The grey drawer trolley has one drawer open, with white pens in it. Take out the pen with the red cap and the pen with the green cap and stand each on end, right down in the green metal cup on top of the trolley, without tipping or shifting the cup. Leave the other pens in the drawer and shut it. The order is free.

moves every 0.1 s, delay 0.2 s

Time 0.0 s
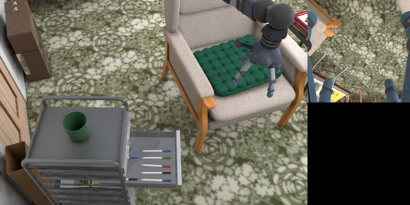C553 R597693425500600500594500534150t500414647i586500647m500586647r414500647e578648486

hold
R498500502498506499500t500504500i496500500m500496500r504500500
R496501506495514498500t500507500i493500500m500493500r507500500
R493503511494522497500t500510500i491500500m500491500r509500500
R491504514492527496500t500510500i490500500m500490500r510500500
R489504515492529494500t500508500i490500500m500490500r510500500
R488504517492529493500t500506500i489500500m500489500r511500500
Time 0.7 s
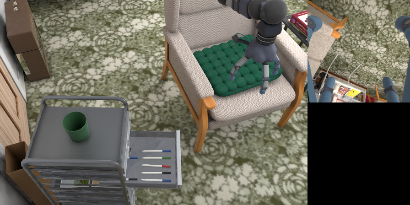C553 R595693428502600492600498510137t500423647i577500647m500577647r423500647e576653491

R486504517493530493500t500505500i489500500m500489500r511500500
R485505520494530492500t500506500i489500500m500489500r511500500
R484505520495531491500t500507500i489500500m500489500r511500500
R482506522496531491500t500507500i489500500m500489500r511500500
R481507524496531491500t500508500i489500500m500489500r511500500
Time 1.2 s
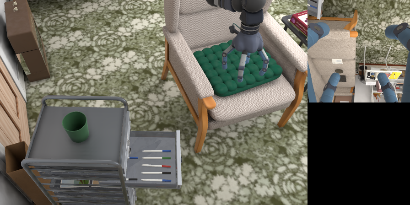C553 R587696438507596474585481451107t500436647i559500647m500559647r441500647e568667511

R480507526497531490500t500508500i489500500m500489500r511500500
R479507527498532490500t500509500i489500500m500489500r511500500
R478507528499532490500t500508500i488500500m500488500r512500500
R477508531500532490500t500509500i488500500m500488500r512500500
R476508532500532490500t500510499i488500499m500488499r512500499
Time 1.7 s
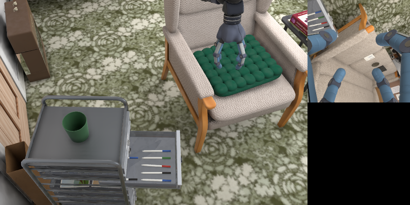C553 R577699450506594466545467417081t500447647i544500647m500544647r456500647e563673527

R476509533501532491500t500511499i488500499m500488499r512500499
R476509534501532491500t500511500i488500500m500488500r512500500
R476509534501533491500t500511500i495500500m500495500r505500500
R476509536502533491500t500511500i495500500m500495500r505500500
R476509536502532491500t500511500
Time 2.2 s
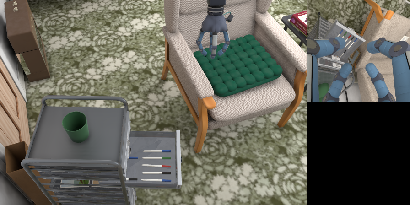C553 R564703468502593464483464408047t500463647i526500647m500527647r473500647e559675549

R477510536501532492500t500501500i496500499m500496499r504500499
R480509532500529494500t500503498i491500497m500491497r509500497
R484507527500524495500t500502500i499500500m500499500r501500500
R490504518500515497500t500501500i499500500m500499500r501500500
R496502508500506499500t500504499i496500498m500496498r504500498
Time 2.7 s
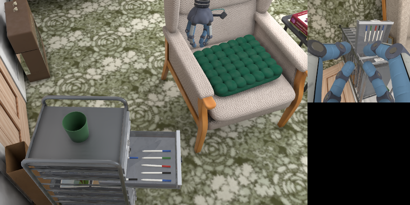C553 R552708487496594466431472433030t500473646i519500645m500519645r481500645e562671570

Rt500501501i503500501m500503501r497500501
Rt500500501i501500500m500501500r499500500
Rt500498501i505500502m500505502r495500502
Rt500501500i502500501m500502501r498500501 B503498500
Rt500502500i502500501m500502501r498500501 B509492500
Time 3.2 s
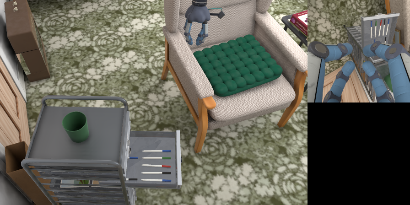C553 R551709490495594466425474440029t500475647i520500646m500521646r479500646e564669575

B519483500
B528475500
B536468500
B541463501
B546459501
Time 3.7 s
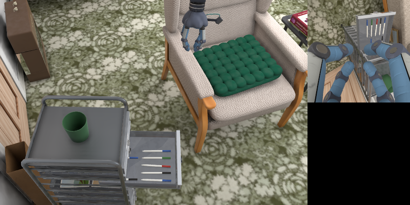C553 R545709476495594466425474440030t500477647i522500647m500522647r477500647e559669561

B548457500
B548457500
B545460501
R500500500 B541463501
B535468500
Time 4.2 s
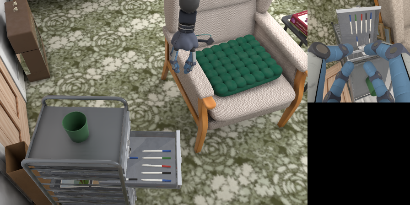C553 R532709445495594466425474439030t500477647i522500647m500523647r477500647e546669529

B528475500
B520483500
B511491500
hold
hold
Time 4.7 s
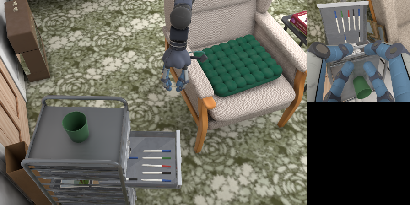C553 R526709427495594466425474439030t500477647i522500647m500523647r477500647e539669512

hold
hold
hold
R500501500
R500505500e500505500
R500511500e500512500
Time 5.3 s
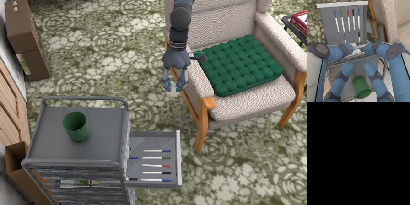C553 R526709428495594466425474439030t500477647i522500647m500523647r477500647e539669513

R500516500e500518500
R500521500e500520500
R500525500e500521501
R500526500e500521501
R500523500e500521501
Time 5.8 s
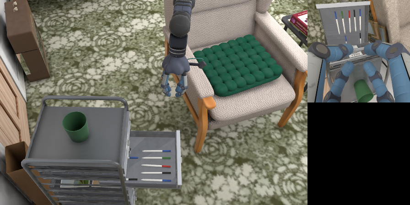C553 R526717428495594466425474439030t500477647i522500647m500523647r477500647e539676513

R500521500e500521500
R500521500e500521500
R500521500e500521500
R500521500e500521500
R500521500e500521500
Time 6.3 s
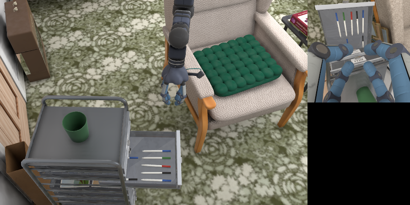C553 R526730428495594466425474439030t500477647i522500647m500523647r477500647e539687513

R500520500e500521500
R500520500e500521500
R500520500e500521500
R500521500e500521500
R500521500e500521500
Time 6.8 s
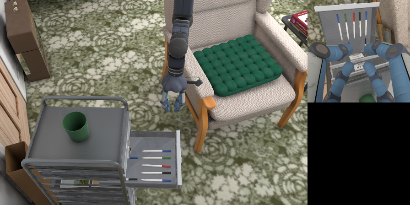C553 R526741428495594466425474439030t500477647i522500647m500523647r477500647e539699513

R500521500e500521500
R500521500e500521500
R500520500e500521500
R500517500e500521499
R500512500e500520498
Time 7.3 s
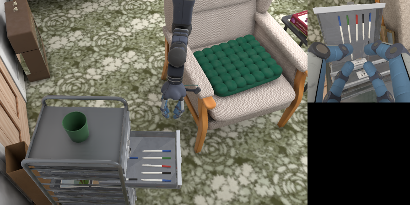C553 R526754428495594466425474439030t500477647i522500647m500523647r477500647e539712513

R500507500e500512499
hold
hold
R499516493496500501500
R497533485492500501500
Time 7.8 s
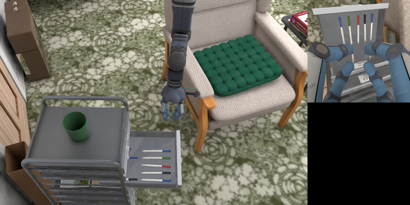C553 R526757428495594466425474439030t500477647i522500647m500523647r477500647e539718512

R496544481494500501500
R495549477
R495551473503500500500
R494552473509500499500
R494552472514500498500
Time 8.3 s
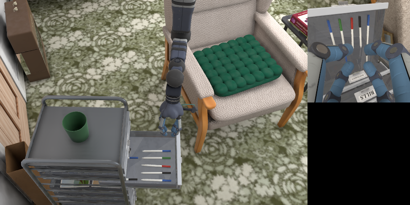C553 R524777418493591460425469441030t500477647i523500647m500523647r477500647e539718511

R495551474517500497500
R495550477518500497500
R496548481517500497500
R497540488514500498500
R499531494511500498500
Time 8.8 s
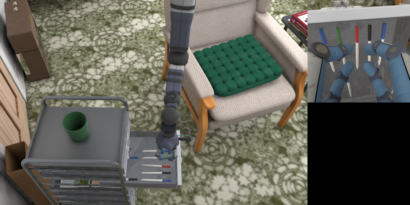C553 R521808404498599490424492435030t500477647i523500647m500523647r477500647e533723473

R500518500507500499500
hold
hold
hold
R502508501
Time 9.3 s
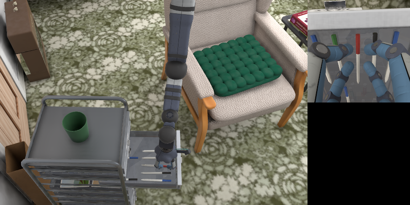C553 R520816403500600500424500435030t500477647i522500647m500523647r477500647e530720460

R503516503500501499500
R502518502
R500515501
R500511501499500500500
R500507501
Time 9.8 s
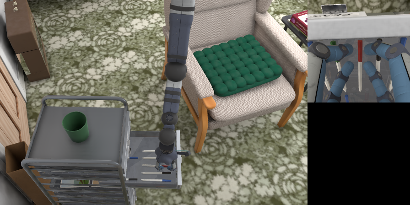C553 R521823404501600500424501435030t500477647i523500647m500523647r477500647e530718455

R501504501
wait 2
Rt500501500i499500500m500499500r501500500
Rt500505500i495500500m500495500r504500500
hold
Rt500505500i495500500m500496500r504500500
Rt500504500i495500500m500496500r504500500
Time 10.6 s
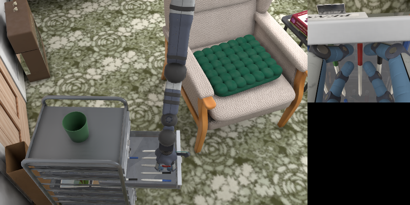C553 R521824404500600499424500435024t500480646i520500646m500520646r479500646e529718454

Rt500504500i495500500m500496500r504500500
Rt500504500i495500500m500496500r504500500
Rt500504500i495500500m500496500r504500500
Rt500499500i501500500m500496500r504500500
Ri501500500m500501500r504500500
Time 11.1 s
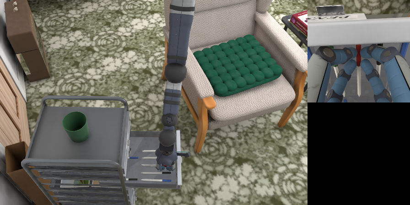C553 R521824403501600499424500435013t500486646i514500646m500515646r484500646e529718454

Rt500502499i496500499m500497499r502500499
Rt500507498i490500496m499493497r506501497
R500501502m500492496r506501496
R500493502498503501500t500505498r507501497
R500482501494506502500i493499497
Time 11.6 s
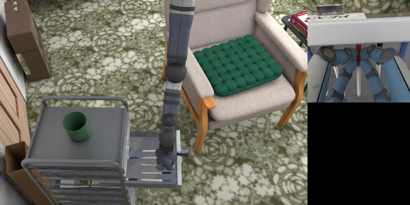C553 R521824403500600499424500435009t500487646i512500646m500512646r487499646e529718454

R500470502490510501500i494498497r505501498
R498460501488514501500m499495498
R496453501486518500500t500505498i492498496m498493497r506501497
R496448500484520499500t500506497i491498495m498492496r507501496
R493446500484521498500i490498494m498491495r508502495
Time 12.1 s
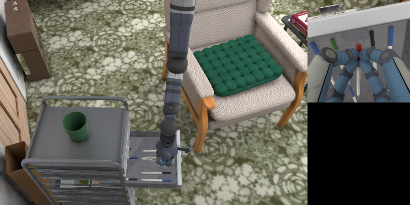C553 R520812404497599487415491447006t500489646i511501646m501511645r489499645e532722472

R491446500485522496500t500507496i489498494m499490495r509502495
R488445499485523495500i488497493m498489494r510502494
R485445500485524495500
R483445500486525494500
R480445499487525494500
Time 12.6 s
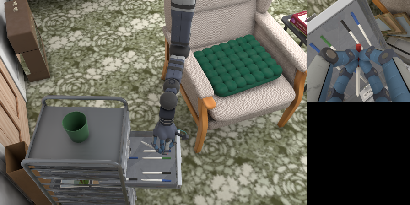C553 R516783403492592462402486488005t500489646i510501646m501510645r489499645e537723492

R477446499487525494500
R475449500487525493500
R471451501488525493500t500507496r510504495
R466452501488525494500
R463454501488525494500
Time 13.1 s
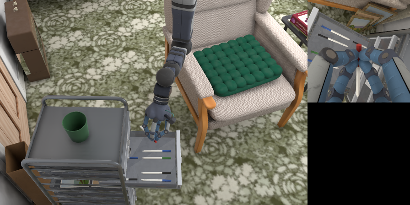C553 R504752402480581445408503539005t500489646i510501646m501510645r489499645e539722496

R461456502488524494500
R458459501488523495500
R455463502488523496500i488496493m497489494r510504494
R453467502488522497500
R451470503487521498500
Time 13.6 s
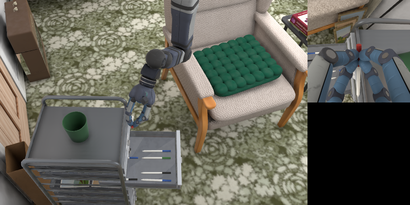C553 R485730403464572441432523569005t500490645i510501645m501510645r489499645e537723487

R448474503486520499500
R446478504486519501500
R445483504486517503500
R444488504486516504500i488495494r510505495
R444493505486514506500
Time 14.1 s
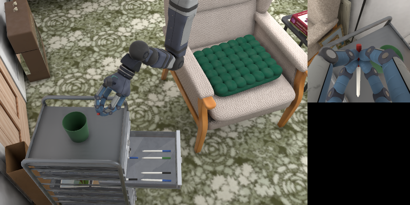C553 R455713405442557442465546581005t500490645i510501645m501510645r489499645e526722475

R446498505486512508500
R456502505488509507500
R467503503491506506500
R482503501495504505500
R494502500
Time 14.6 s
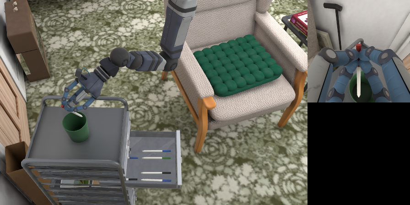C553 R427710407424537446477562575005t500489645i510501646m501510645r489499645e521722474

Rt500508496i488494493m496489494r510506494
hold
R500502500
R499513500
R498527499
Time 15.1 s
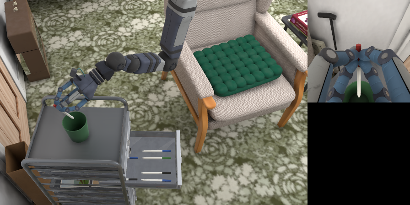C553 R424710407422532447476564573005t500490646i510501646m501511645r489499645e522722474

R499537499
R499541500
R499537500
R500531500
R500523500
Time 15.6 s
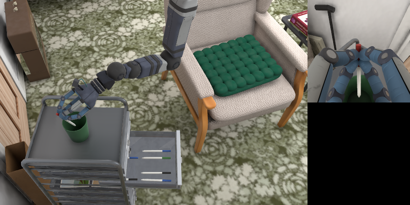C553 R423724407422533447476564573005t500490646i510501646m501511645r489499645e526722477

R500516500t500506497i491497495m497491495r508503496
R500508500t500502498i496498498m499497498r503502498
Rt500499500i501500500m500501500r499500500
hold
Rt500499500i501500500m500501500r499500500
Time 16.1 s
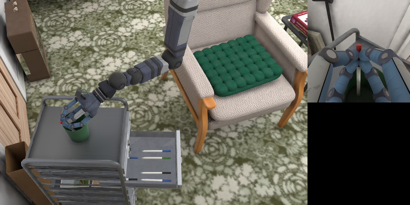C553 R423736407422532447476564573005t500489646i510501646m501511645r489499645e527723478

Rt500499500m500501500r499500500
Rt500497500i502499500m500503500r497500500
Rt500496500i504499499m500503500r496500500
Ri505500500m500503500
Ri504500501m500503501r497501501
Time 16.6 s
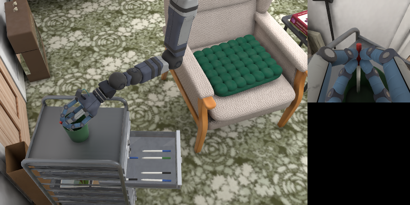C553 R423736407422533447476564573010t500487646i512501646m501513646r487499645e527723478

Rt500498501
Rm499502501r498501501
Ri501499500
hold
Rm500501500
R501500500501499500500
R510494504505497499500
R521488508511495499500
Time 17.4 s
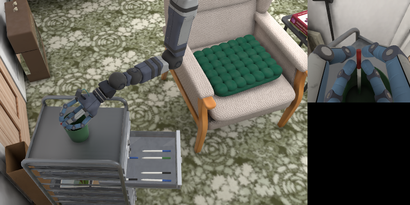C553 R423736407422532447476564573019t500482647i518500647m500517647r483500646e527723478

R536490508516491500500
R546494507519488501500t500498500i501500500m500501500r498500500
R552501506521485501500t500495500i505500500m500505500r495500500
R554507504521482502500t500495500r495500500
R554512503520480502500i504500500
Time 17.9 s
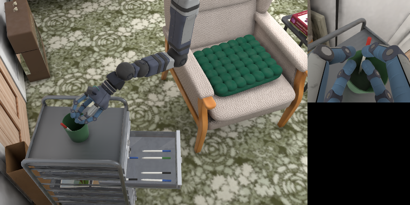C553 R441732410430547446464543583021t500481647i518500647m500518646r482500646e536723484

R554517503519480502500
R551521501518479502500
R550524501518478502500
R547527500517477503500
R546530500516477502500
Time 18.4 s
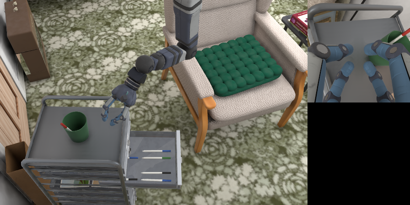C553 R469741412449565443433512574030t500477647i523500647m500523647r477500646e546722495

R543532500516477502500
R541533500515477502500
R539534500515477502500
R536536500515477502500
R533537499515477502500
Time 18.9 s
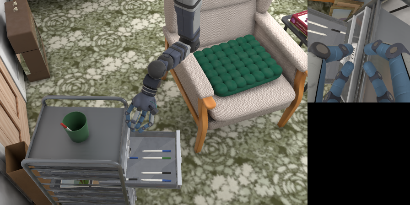C553 R491756413467578447410492543030t500477647i523500647m500523647r477500646e547720501

R531538500515477502500
R527538500515476502500
R525539500515476501500
R522539499515477501500
R520540499514477501500
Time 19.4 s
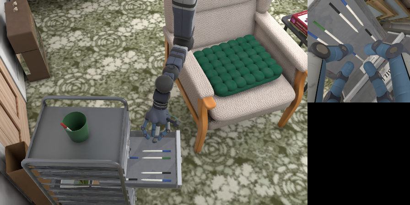C553 R508777413485590460402482497030t500477647i523500647m500523647r477500646e541721501

R517541500514477501500
R515541500515478500500
R511540499515479500500
R508538499513481499500
R505533500511485498500
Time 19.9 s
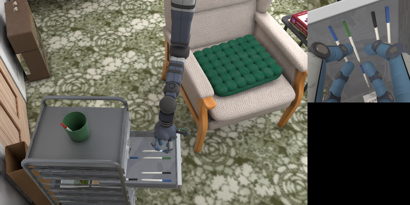C553 R520802414496599485415489448030t500477647i523500647m500523647r477500646e535723484

R503526500509489499500
R501515500505494499500
hold
R499500501500500500500
hold
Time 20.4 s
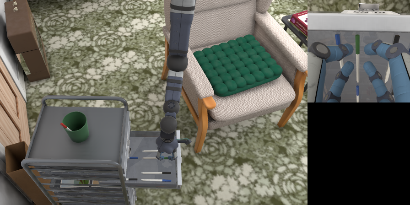C553 R522815414500600500428500430030t500477647i523500647m500523647r477500646e533722472

hold
R500509501
R501518501
R501519501
R500515500
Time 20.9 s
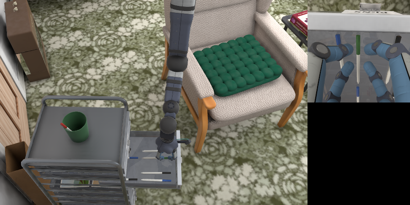C553 R522817414500600500429500430030t500477647i523500647m500523647r477500646e532722472

R500511500
R500508500
hold
hold
Rt500501500i499500500m500499500r501500500
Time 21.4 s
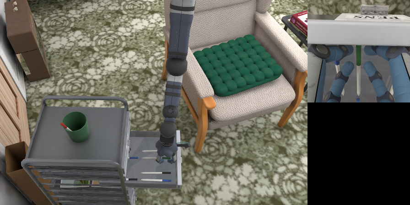C553 R522824414500600500428500430029t500477646i522500646m500523646r477500646e531722467

Rt500505500i496500500m500496500r504500500
hold
Rt500504500i496500500m500496500r504500500
R500502501500501500500t500504500i496500500m500496500r504500500
Rt500504500i496500500m500496500r504500500
Rt500504500i496500500m500496500r504500500
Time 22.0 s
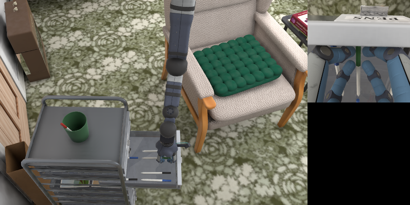C553 R522824414500600500428500430020t500482646i518500646m500518646r481500646e531722467

Rt500504500i496500500m500496500r504500500
Rt500504500i496500500m500496500r504500500
Rt500499500i496500500m500501500r504500500
Rt500501499i498500499m500498499r502500499
Rt500505497i493500496m500493496r506500496
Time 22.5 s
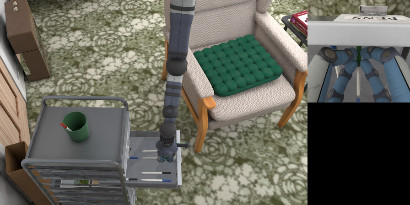C553 R522824414500600500428500431011t500487647i514500647m500514647r486500647e531722467

R500501501t500506497m500492496r507500496
R499492501497503500500i494499497m500493497
R499481500494507501500r504501498
R498468500491513501500t500504498i494498497m499495498r504502498
R497457496488517501500t500505498i493498497m499494497r506502498
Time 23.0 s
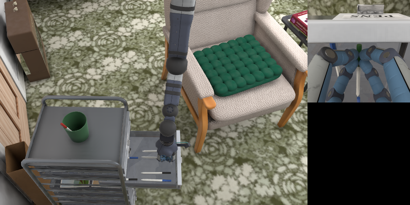C553 R521820414499600496425497434006t500489645i511501645m501511645r489499645e532723472

R494451496486521500500t500506498i492498496m499492497r507502497
R493448495485523499500t500506497i491498495m499491495r508502496
R491446494485524498500t500507496i489497494m498490494r509502494
R489445493485525497500m498490494r510502494
R487445493485525496500
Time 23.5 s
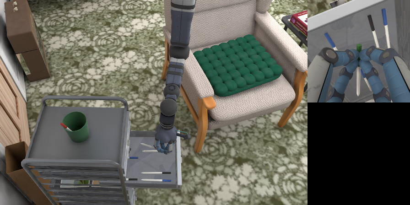C553 R518794411494596472406485470005t500490645i511501645m501511645r490499645e537723493

R485445493485525495500
R482446493486526494500
R479446492486526494500
R476446492485526493500i489496494m497490495r509503495
R474447493486526493500
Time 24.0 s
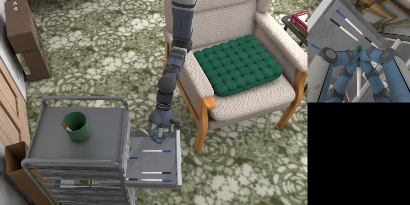C553 R509765407485587453402493519005t500490645i511501645m501511645r490499645e539721499

R470448494486526493500
R466450494486526493500
R463453496487526493500
R460455496487525493500
R457458498487524495500
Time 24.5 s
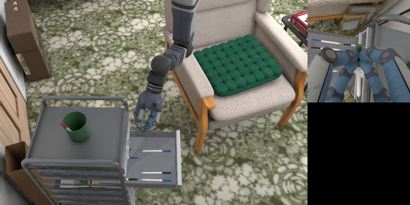C553 R495739403472577443420514558005t500490645i511501645m501511645r490499645e539722494

R454462499487523496500i489495494m496490494r509504495
R451467501487523497500
R448471503486522497500
R446476506486520499500
R444481507486519501500
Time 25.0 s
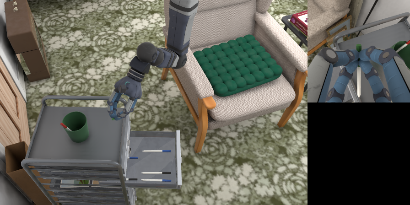C553 R470718403452566441454538580005t500490645i511501645m501511645r490499645e531723479

R443487509486519503500
R442492511485517505500
R443497513485516506500
R447500514486514507500i489494493m495490494r509505495
R456503512488511507500
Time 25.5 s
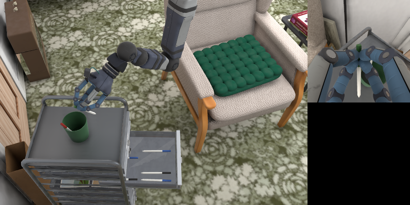C553 R439709407431548445479559578005t500490645i511501645m501511645r490499645e523722474

R468504509491508505500
R483503505495504503500
R495502502498501502500
hold
hold
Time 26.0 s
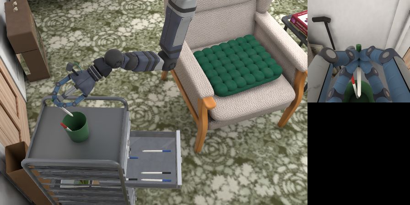C553 R421710412420532450485570569005t500490645i511501645m501511645r490499645e521722475

R499515498
R498530497t501506497i489493494m494490494r509506495
R499539498501500500500
R499540499
R500537499
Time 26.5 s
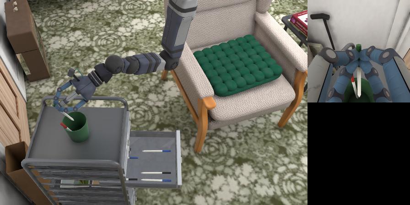C553 R421718412420532450485570570005t500490645i511501645m501511645r490499645e523722476

R500531499
R500522499
R500515500t501505497i492497495m497492496r507503496
R500508501t500502499i497498499m498497499r502502499
Rt500499500i501500500m500501500r499500500
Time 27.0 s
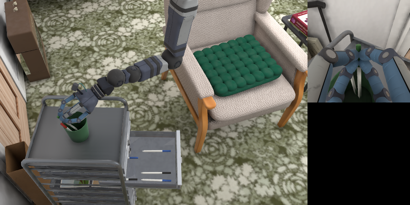C553 R421735411420533450485570570005t500490645i511500645m501511645r490499645e527723478

R500500500
Rt500499500i501500500m500501500r499500500
Rt500499500i501499500m500501500r499500500
Rt500497500i503499500m500503500r497500500
hold
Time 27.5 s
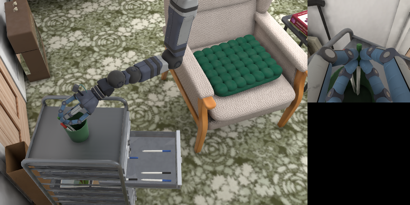C553 R421736411420533450485570570009t500488646i513501646m501512645r488499645e527723478

Rt500498500
Rt500498501i502500501m499502501r497501501
Rt500497501i503500501m499502501
Rm500502501r497501501
Rm500502501r498500501
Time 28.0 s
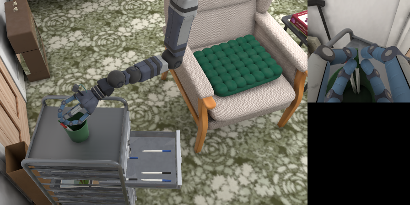C553 R421736411420533450485570570016t500484646i516500646m500516646r484500646e527723478

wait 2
R512493505504498499500
R526487509509495498500
R542490511513492498500
R551496510515490499500t500498500i502500500m500502500r498500500
R558505508516487499500t500495500i505500500m500506500r495500500
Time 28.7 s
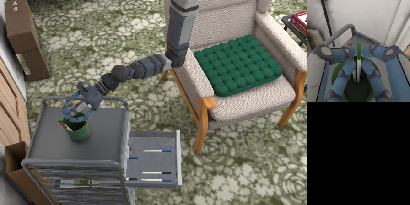C553 R428733414423538449482564575019t500482646i518500647m500517647r483500647e530723480

R559511505516485499500t500492500i508500500m500509500r492500500
R559516504515484500500t500490500i511500500m500511500r489500500
R559519503514483499500t500489500i511500500m500511500r489500500
R558522502513482499500r492500500
R556524501511482499500
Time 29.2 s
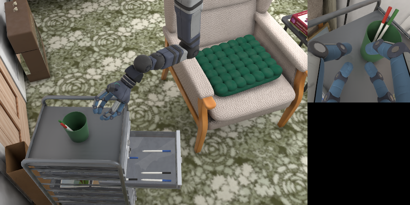C553 R460738417437555445462541583038t500473646i527500647m500527647r473500646e546722493

R556526501510482498500
R555527500510481497500
R554529500510481497500
R554530500509481497500
R553532500508480496500
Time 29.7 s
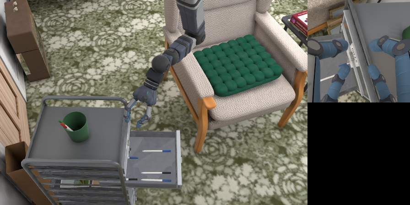C553 R490752418459568440436526573050t500467646i533500647m500533647r467500646e554717509

R552533499508480496500
R552534499508481496500
R550535500509481496500
R550537499509481496500
R549538499509482496500
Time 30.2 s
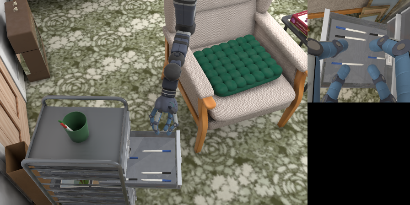C553 R518770418485579441416521549050t500467646i533500647m500533647r467500646e544714520

R547539500509482497500
R546541500509483498500
R544543500509484499500
R542545501509484500500
R539547501509485501500
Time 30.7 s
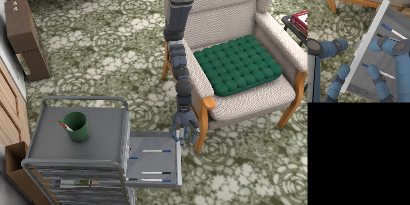C553 R546794418508589456404518520050t500467646i533500647m500533647r467500646e529719509

R535549501508487501500
R527551502506489501500
R516551503505492502500
R500541504502497501500
R488527503498501500500
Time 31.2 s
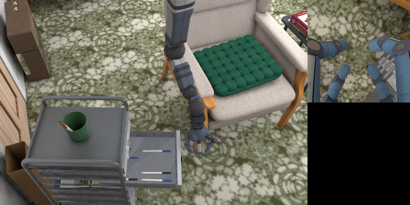C553 R562819419513594469401514502050t500467646i533500647m500533647r467500646e531723491

R487514504
hold
hold
R499500501
R498501501
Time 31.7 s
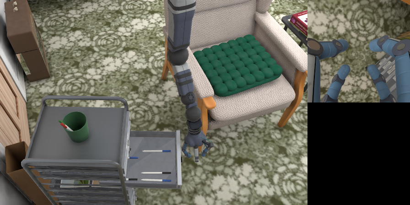C553 R559829419513594468401514501050t500467646i533500647m500533647r467500646e534723484

R493501501500500501500
R485501501499500502500
R474502501499501504500
R466503501499501505500
R457504501499501506500
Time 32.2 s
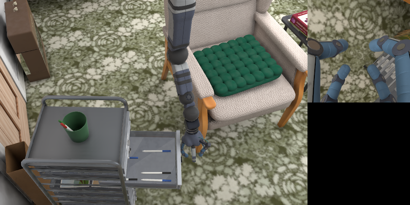C553 R555829420511594467401512501049t500467646i533500647m500532647r467500646e533723485

R452504501499502507500
R450504501499502508500m499503500
R449504501500501508500
R449504501501501508500
R449504501501502508500m499504500
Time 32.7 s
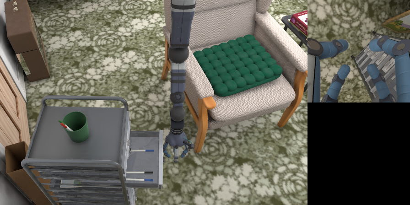C553 R528831420497594466400498503048t500467646i533500647m500531646r467500646e535723487

R449503501502502507500m499504501
R450503501502502507500
R457502500502501506500m500504501
R466501501502501504500
R476501500
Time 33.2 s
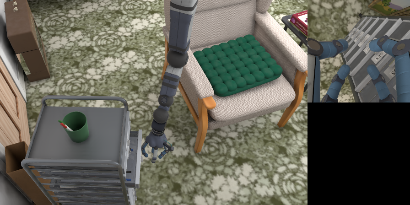C553 R503833421484594470401485505050t500467646i533500647m499533647r467500646e532723478

R484500500501501502500
R491500500m500503500
R494500500
R495500500
R496500500
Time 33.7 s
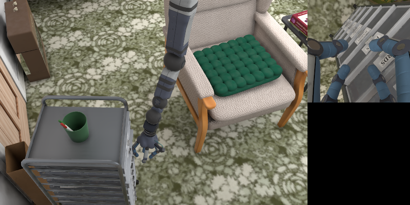C553 R495834422481594471402482506051t500467646i533500647m500534647r467500646e529723475

R496500500
R496500500500500500500
R496500500m500501499
R496500500
R495500500501500500500
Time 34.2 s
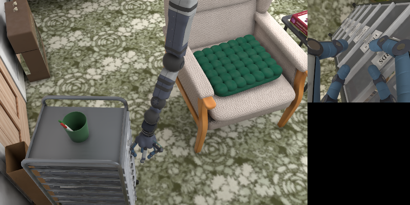C553 R493834422481594472402482506051t500467646i533500647m500534647r467500646e529722474

R493500499
R493500499500500500500m499503501
Rm499504501
Rm499506501
hold
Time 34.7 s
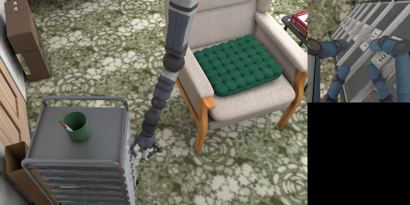C553 R492834422479594473402479506047t500467646i533500647m500530646r467500646e528722473

R497499499m499507501
R508498499498500496500
R523496499497499494500t500499500i502500500m500510501r498500500
R538491500496498493500t500495500i506500500m500509500r494500500
R543484499496499494500t500492500i509500500r491500500
R538476500496499495500t500490500i511500500m500506500r489500500
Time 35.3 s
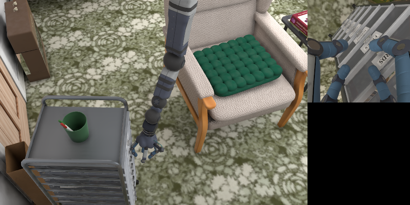C553 R498833422483594470401484506056t500466647i534500647m500538647r466500646e533723480

R532470499496499495500t500489500i511500500m500508500r489500500
R524471500497499496500t500489500i511500500m500510500r489500500
R516475499498499498500t500492500i509500500r491500500
R508485499t500495500
hold
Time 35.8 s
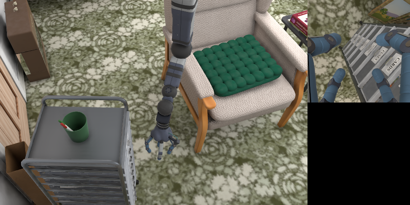C553 R515820421491593464400492505080t500452647i547500647m500548647r453500647e539722495

hold
hold
hold
hold
hold
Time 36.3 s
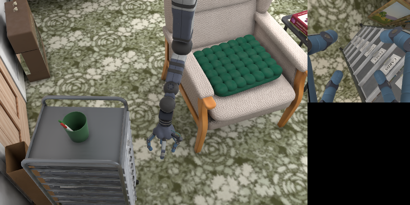C553 R517816421491593463400493505089t500447647i553500647m500552647r447500647e539722498

hold
hold
hold
hold
hold
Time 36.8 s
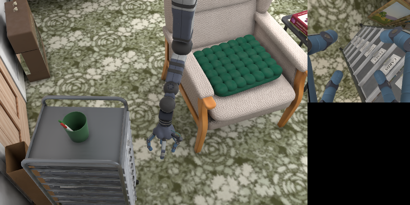C553 R517816421492593463400493505089t500447647i553500647m500552647r447500647e539722497

done
